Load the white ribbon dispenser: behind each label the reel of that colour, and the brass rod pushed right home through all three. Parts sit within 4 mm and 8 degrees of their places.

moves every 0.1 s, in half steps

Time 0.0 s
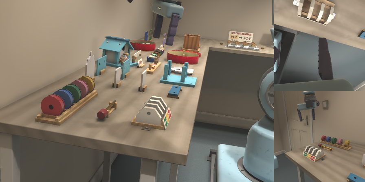C515 R512528486490599504466493594072e561439427

hold
B500504500
B500516500
B500531500
B500544500
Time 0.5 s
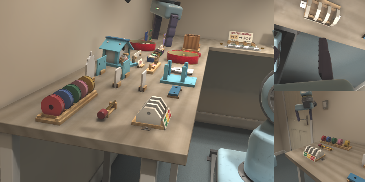C515 R510528478490599504466493594072e560439421

B500552501
B500553501
B500549500
B501542500
B501530500
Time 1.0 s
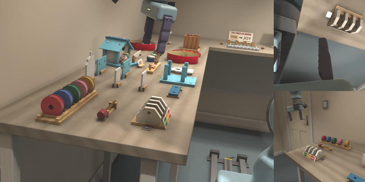C515 R503528451490599504466492594072e554439394

B499514500
hold
hold
hold
hold
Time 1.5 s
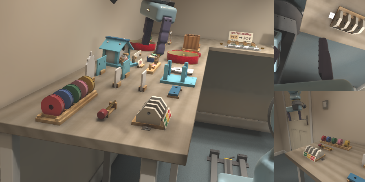C515 R504528450490599504466493594072e553439391

hold
R490506505500502502461
R480512507498506506500
R463524517497512512500
R448534524497516516500
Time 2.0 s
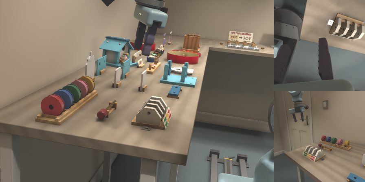C515 R497532453484599504472492596044e550440394

R434540529497520520500
R426544531496522524500
R424546534496524526500
R424546534498524524500
R426546531498522524500
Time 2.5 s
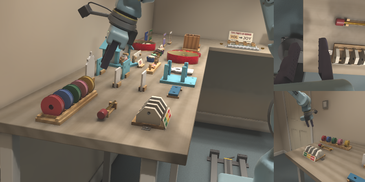C515 R477544461464593506496492600033e538446407

R424546534496522526500
R424546536496524526500
R424546536496524524500
R432540531498520522500e487542565
R442534526497518520500
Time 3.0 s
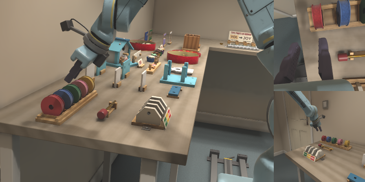C515 R457557470446584512518498598033e530457423

R459524519499514516500
R473514512499508510500
R488506507
hold
hold
hold
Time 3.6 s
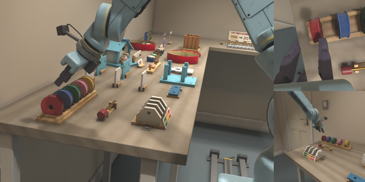C515 R452560472442580514523500597033e530462430

R496512500
R494526502502498502500
R490544507
R492552507502500500500
R490546503
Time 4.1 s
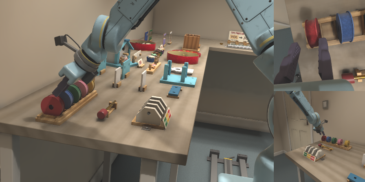C515 R451568473442580514523499597033e530468438

R494526498502498500482
R498512496
R498504496500500500500
hold
hold
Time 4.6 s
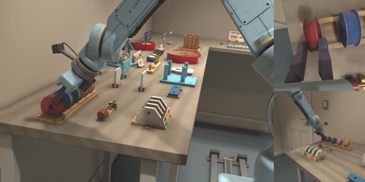C515 R450572472442580515522498597020e530471441

hold
R500500500500500500494
hold
hold
R500488500
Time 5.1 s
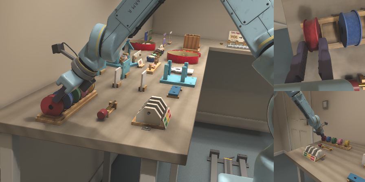C515 R450572472442580515522498597019e530471441

R504472502
R516448505
R533434510
R558438520
R578456528498500498500
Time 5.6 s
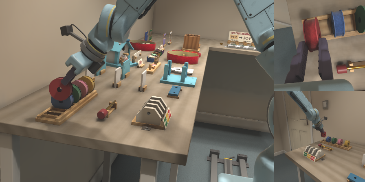C515 R457559475442580515522498598019e534461431

R593474537
R597490539498500498500
R599500541
R599500539500500498500
R597502537e557496514
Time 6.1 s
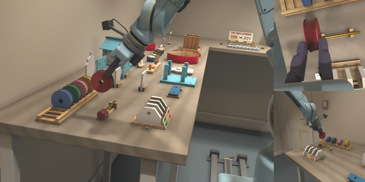C515 R483555486443581514522499598019e549457432

R595502537498500498500e555500514
R599504539
R599506535
R594514527500500498500
R582518518
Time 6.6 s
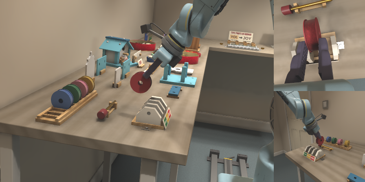C515 R510557495444582513522500598019e563457436

R559518510
R536512505
R514508501
R504502500498500498500
R500500500
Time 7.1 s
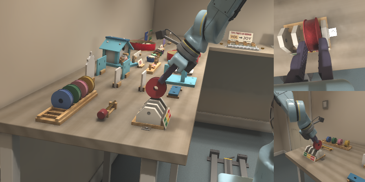C515 R519560497444582513522500598019e568458437

R498500500500500500500
hold
hold
R500506498502500500500
R502516498
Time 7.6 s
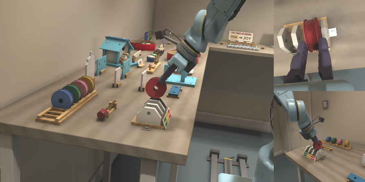C515 R519560497444582513522499598019e568459438

R502528498502500500500
R500538500
R500538502
R500536500
R500526498
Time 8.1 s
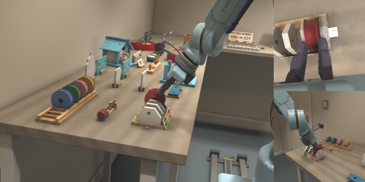C515 R519569497444582514522498598019e570464443

R500518500500500500513
R500508500
hold
R500500500
hold
hold
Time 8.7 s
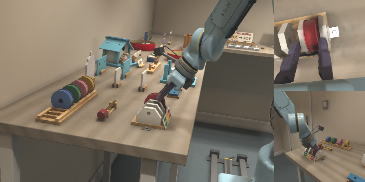C515 R519572497444582514522498598033e571465445

hold
R500488502
R496474504
R479460512e483484483
R455456521500500502500e469488488
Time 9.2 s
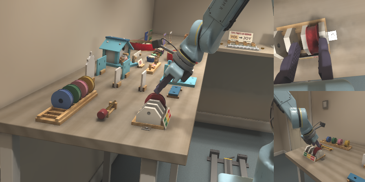C515 R516565498444582514522498598033e569463442

R434470537e452506505
R420490552500500502500
R414500558500500502500
R416500556500500504500
R416502556
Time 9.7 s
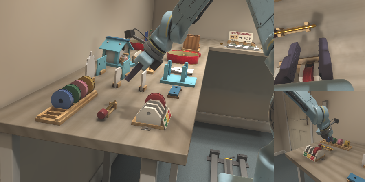C515 R494563512442580513522500598033e553469448

R418504558500500502500
R412506558500500504500
R416508556
R424510554
R431510547502502502500
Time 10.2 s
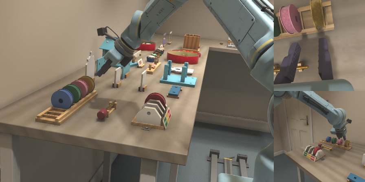C515 R471565527441580513522500598033e536485455

R452508534502502504500
R473504520
R489502511
hold
hold
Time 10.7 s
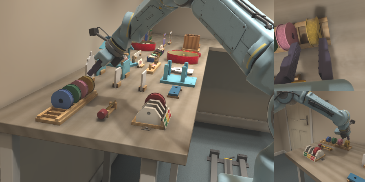C515 R465566531440579514522500597033e530493457

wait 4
R500500502
hold
hold
hold
R498506500
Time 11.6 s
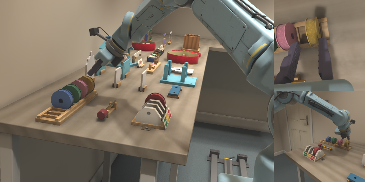C515 R465566531440579514522500597033e530493457

R496514500
R494522502
R492526503498500500500
R494522500
R496514498500500500483
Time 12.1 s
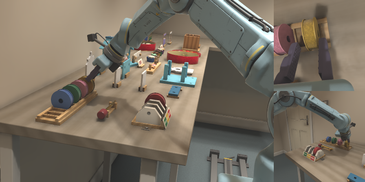C515 R464571532440579513522501597033e529497459

R498506496
hold
hold
hold
R500488500500500500493
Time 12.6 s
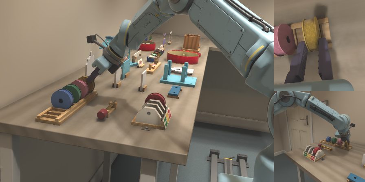C515 R464572531440579514522500597020e529497459

R502474498500500500504
R509452491
R521438480500500498500e521446478
R540436465
R559446452500500498500
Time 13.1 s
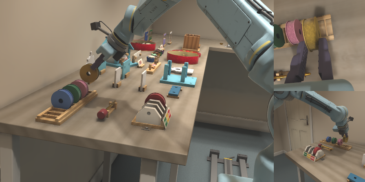C515 R469559527440579514523500597019e534485454

R568468441498500496500
R575486434
R575498432498498498500
R575502432498498498500
R575502432500500496500
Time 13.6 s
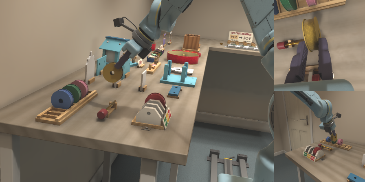C515 R489555510442580513522500598019e548466443

R577502432500500496500
R577504432e556460466
R578508438498500498500e554468470
R576516444498500496500e548476476
R567520455
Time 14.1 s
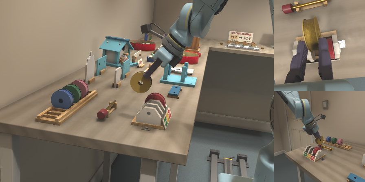C515 R510557492444582513522500597019e562456434

R546518471
R529512484
R514506493
hold
R500500500500500498500
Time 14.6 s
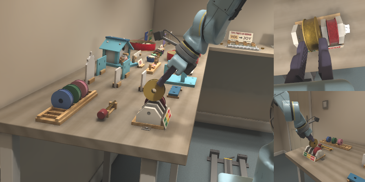C515 R517559488445582513522500598019e567455433

hold
hold
R500508500500502500500
R502516500502504500500
R502528500
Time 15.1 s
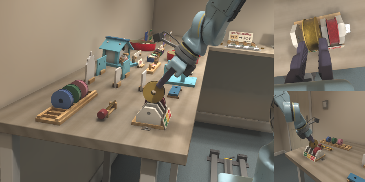C515 R517561488446583514523499597019e567455434

R500536500502500500500
R498542500
R500538500
R502530500
R500518500500500500513
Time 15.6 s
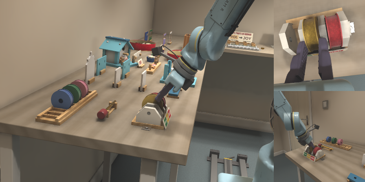C515 R517571488446583515523498597019e570461441

R500506500
R500502498
hold
R500500500
hold
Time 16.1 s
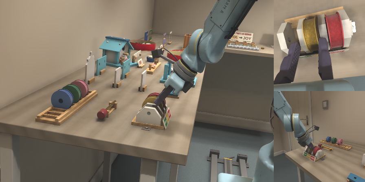C515 R517572488446583515523498597033e571462442

hold
R500490502
R496476502
R480462505500500502500
R459456511
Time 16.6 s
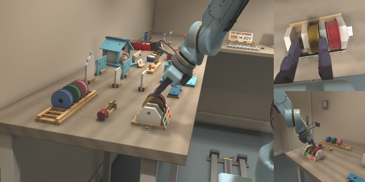C515 R514566489445582515524499597033e568459438

R433470517500500502500
R413488522500500504500
R404498525e449522520
R403500523500500502500e445524518
R403500523500500504500
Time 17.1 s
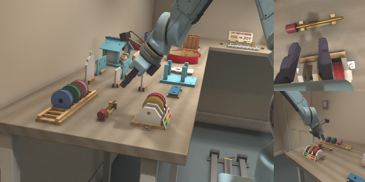C515 R490563494443581514523499597033e553462440

R404502525500500504500
R405506523500500504500
R407508523
R415508522500500504500
R427508517
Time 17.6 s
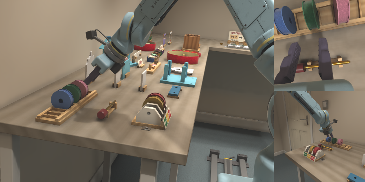C515 R465565500441579514523501597033e536471443

R447508514
R469506508
R488502503502500502500
R496500500
hold
hold
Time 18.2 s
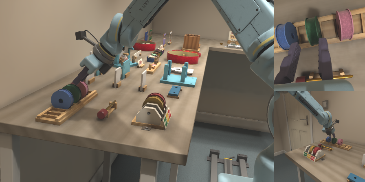C515 R459566502440579514523500597033e530475444

R498506502
R496514502500498500500
R492522503
R490526503
R492524501
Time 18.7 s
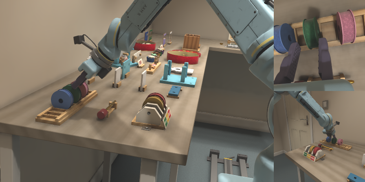C515 R457570502440579514522500597033e528478446

R494514498500500500483
R498504498
R498502496
hold
hold
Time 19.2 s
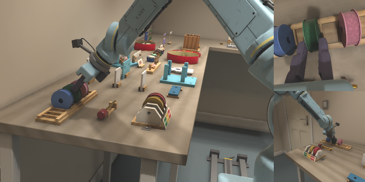C515 R457572502440579514523500597020e528479447

R500502500500500500494
hold
R500500500
R500488500
R502472498
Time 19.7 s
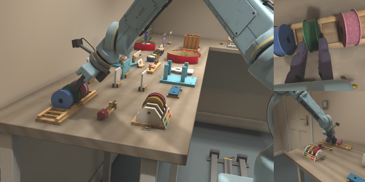C515 R457571502440579514522500597019e528479446

R514448493
R531432488498500498500
R557434478498500496500
R578450468e556440464
R594472463500500496500e568446471
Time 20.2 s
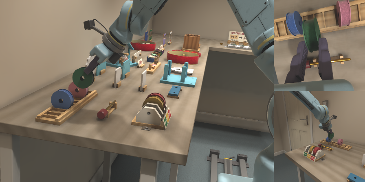C515 R468556497441580514523500597019e536465437

R597490461
R599500457498498496500
R601502457498498496500
R597504459498500496500
R599508461498500496500
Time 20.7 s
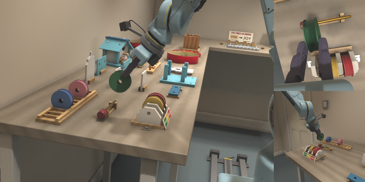C515 R496555486444582513522500598019e553454430

R594514465498500496500
R582520470500500496500
R559518480e536496497
R537514487498500498500e526500502
R516508495e510502501
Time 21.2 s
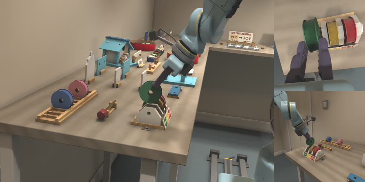C515 R515559479446583512522500598019e564452428

Re502500500
R500500500
hold
hold
R500506500504502500500
R500512502
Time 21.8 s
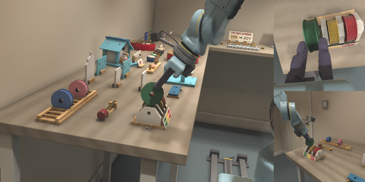C515 R515560479446583513523500597019e565452428

R500526500504502498500
R500538500
R500542500
R500538500
R500530498
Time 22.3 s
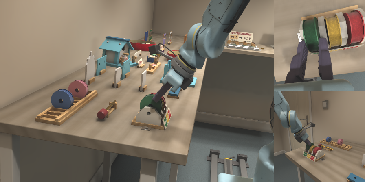C515 R515569479447583515524498597019e567457436

R500520500500502500513
hold
R500502500
hold
hold
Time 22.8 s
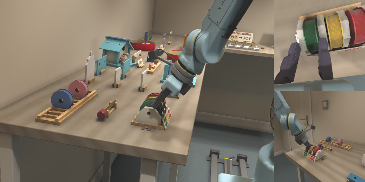C515 R515572479447583515524498597033e569459438

hold
R500488500
R498476502500498500500
R494472502504490494500
R492474503509484487500
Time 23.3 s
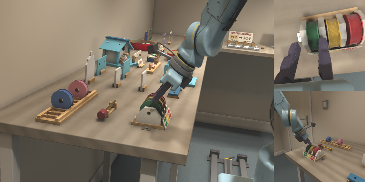C515 R514567480449585514519495598033e565456434

R488478503511478483500
R484482501511476479504
R476488498512474477500
R470492496513474479500
R468496496513474479500
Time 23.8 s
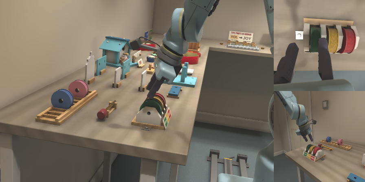C515 R508563479462592514494482598037e552453427

R464498495513474479500
R463500493513474479500
R468502494513474479500
R468502494513474479500
R466500494513474479500
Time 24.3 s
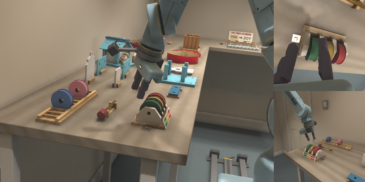C515 R499563477477596518465475590037e537453421

R468500496513476479500
R468502494513474479500
R468504494513474479500
R470504496513474479500
R470506496513476479500
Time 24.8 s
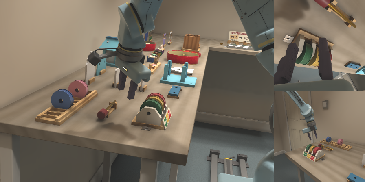C515 R490564476491596525439474575037e523456414

R470508496513474479500
R472510496513474479500
R474512498513474479500
R474516496511476479500
R474516498513476479500
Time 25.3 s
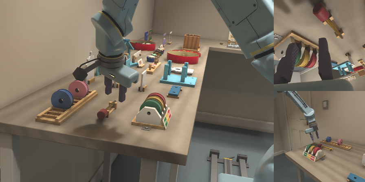C515 R483567475502594535419481555037e510461406

R474518498513474479500
R476520498513474479500
R478522500513474479500
R478524498513474479500
R480524497511476481500
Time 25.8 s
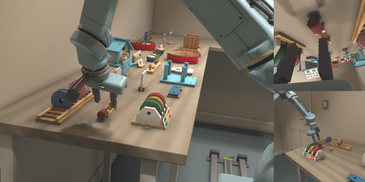C515 R476573475510587548405494531037e497470399

R482522497509480483500
R488516501507486489500
R492510501506492494500
hold
hold
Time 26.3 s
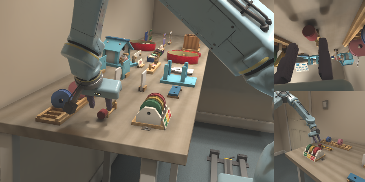C515 R474576475512584553402500522037e490475394

R502500500500500500500
hold
R500502500
R502508504
R503518510
R505530516
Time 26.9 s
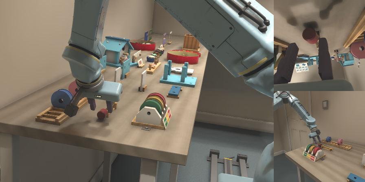C515 R475579476512584553402500522037e490477395

R507536520
R507528516
R507516510500500500463
R506506504
hold
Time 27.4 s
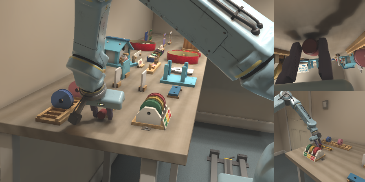C515 R476584479512584553402500522025e487481399

R502500500
hold
hold
hold
hold
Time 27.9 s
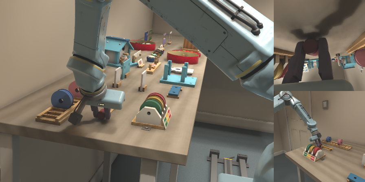C515 R476584479512584553402500522022e487481399

R500488500
R502478496
R508472471
R514476445
R520484422
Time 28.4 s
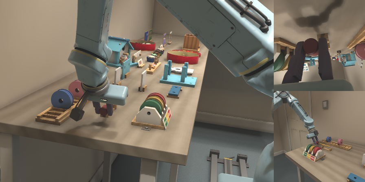C515 R479579471511584553402500522022e490476393

R524494412
R525498406
R527498406
R533500407
R542500415
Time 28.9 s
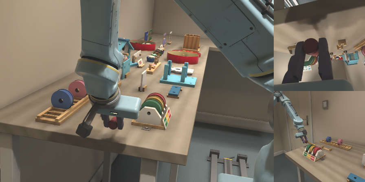C515 R487578445511584553402500522022e491471372

R558500440
R566502465
R553504484
R534502494
R516502497
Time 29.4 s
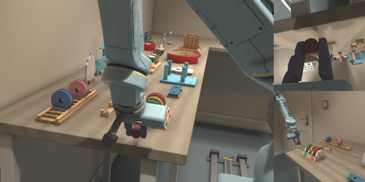C515 R500579438512584553402500522022e494469364

R504500500
R500500500500502500500
hold
R500500502
R501500508
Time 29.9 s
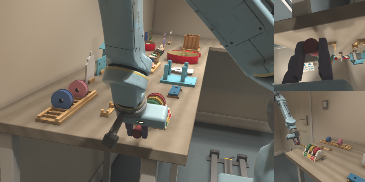C515 R501579439512584553403500523022e494469365

R503500514
R505500520
R506498526
R507498536
R509500543
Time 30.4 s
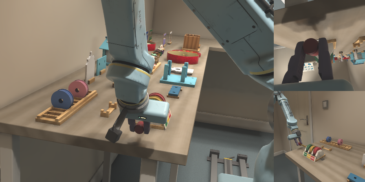C515 R502579446512584553403500523022e494469371

R511502547
R514500549
R514498551
R512500551
R512500549
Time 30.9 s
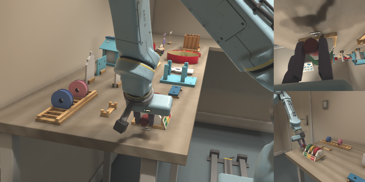C515 R505579460512584553403500523022e494469385

R511500547
R509500541
R506500532
R506498524
R505500518500500500518
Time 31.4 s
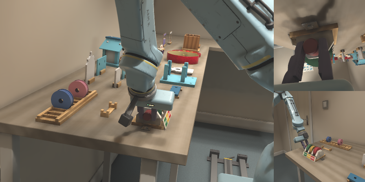C515 R507579469512584553403500523022e496469395

R503500510
hold
hold
hold
hold
R494494496
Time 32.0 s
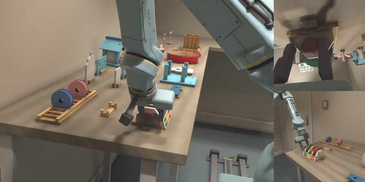C515 R508579470512584553403500523041e496469396

R489486493
R489470485
R492456478
R494448476
R494450478e540460469
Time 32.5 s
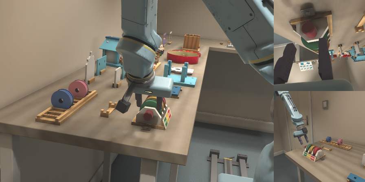C515 R505568465512584553403500522041e502462388

R497462484e532470478
R497478490
R498492494
hold
hold
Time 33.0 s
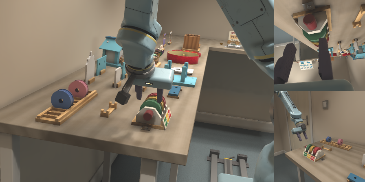C515 R505564463512584553403500522041e506458385

hold
hold
hold
hold
hold
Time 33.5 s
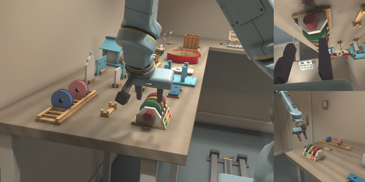C515 R505564463512584553403500523041e506458385

hold
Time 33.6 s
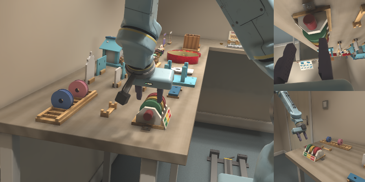C515 R505564463512584553403500523041e506458385

hold
hold
hold
hold
hold
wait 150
done
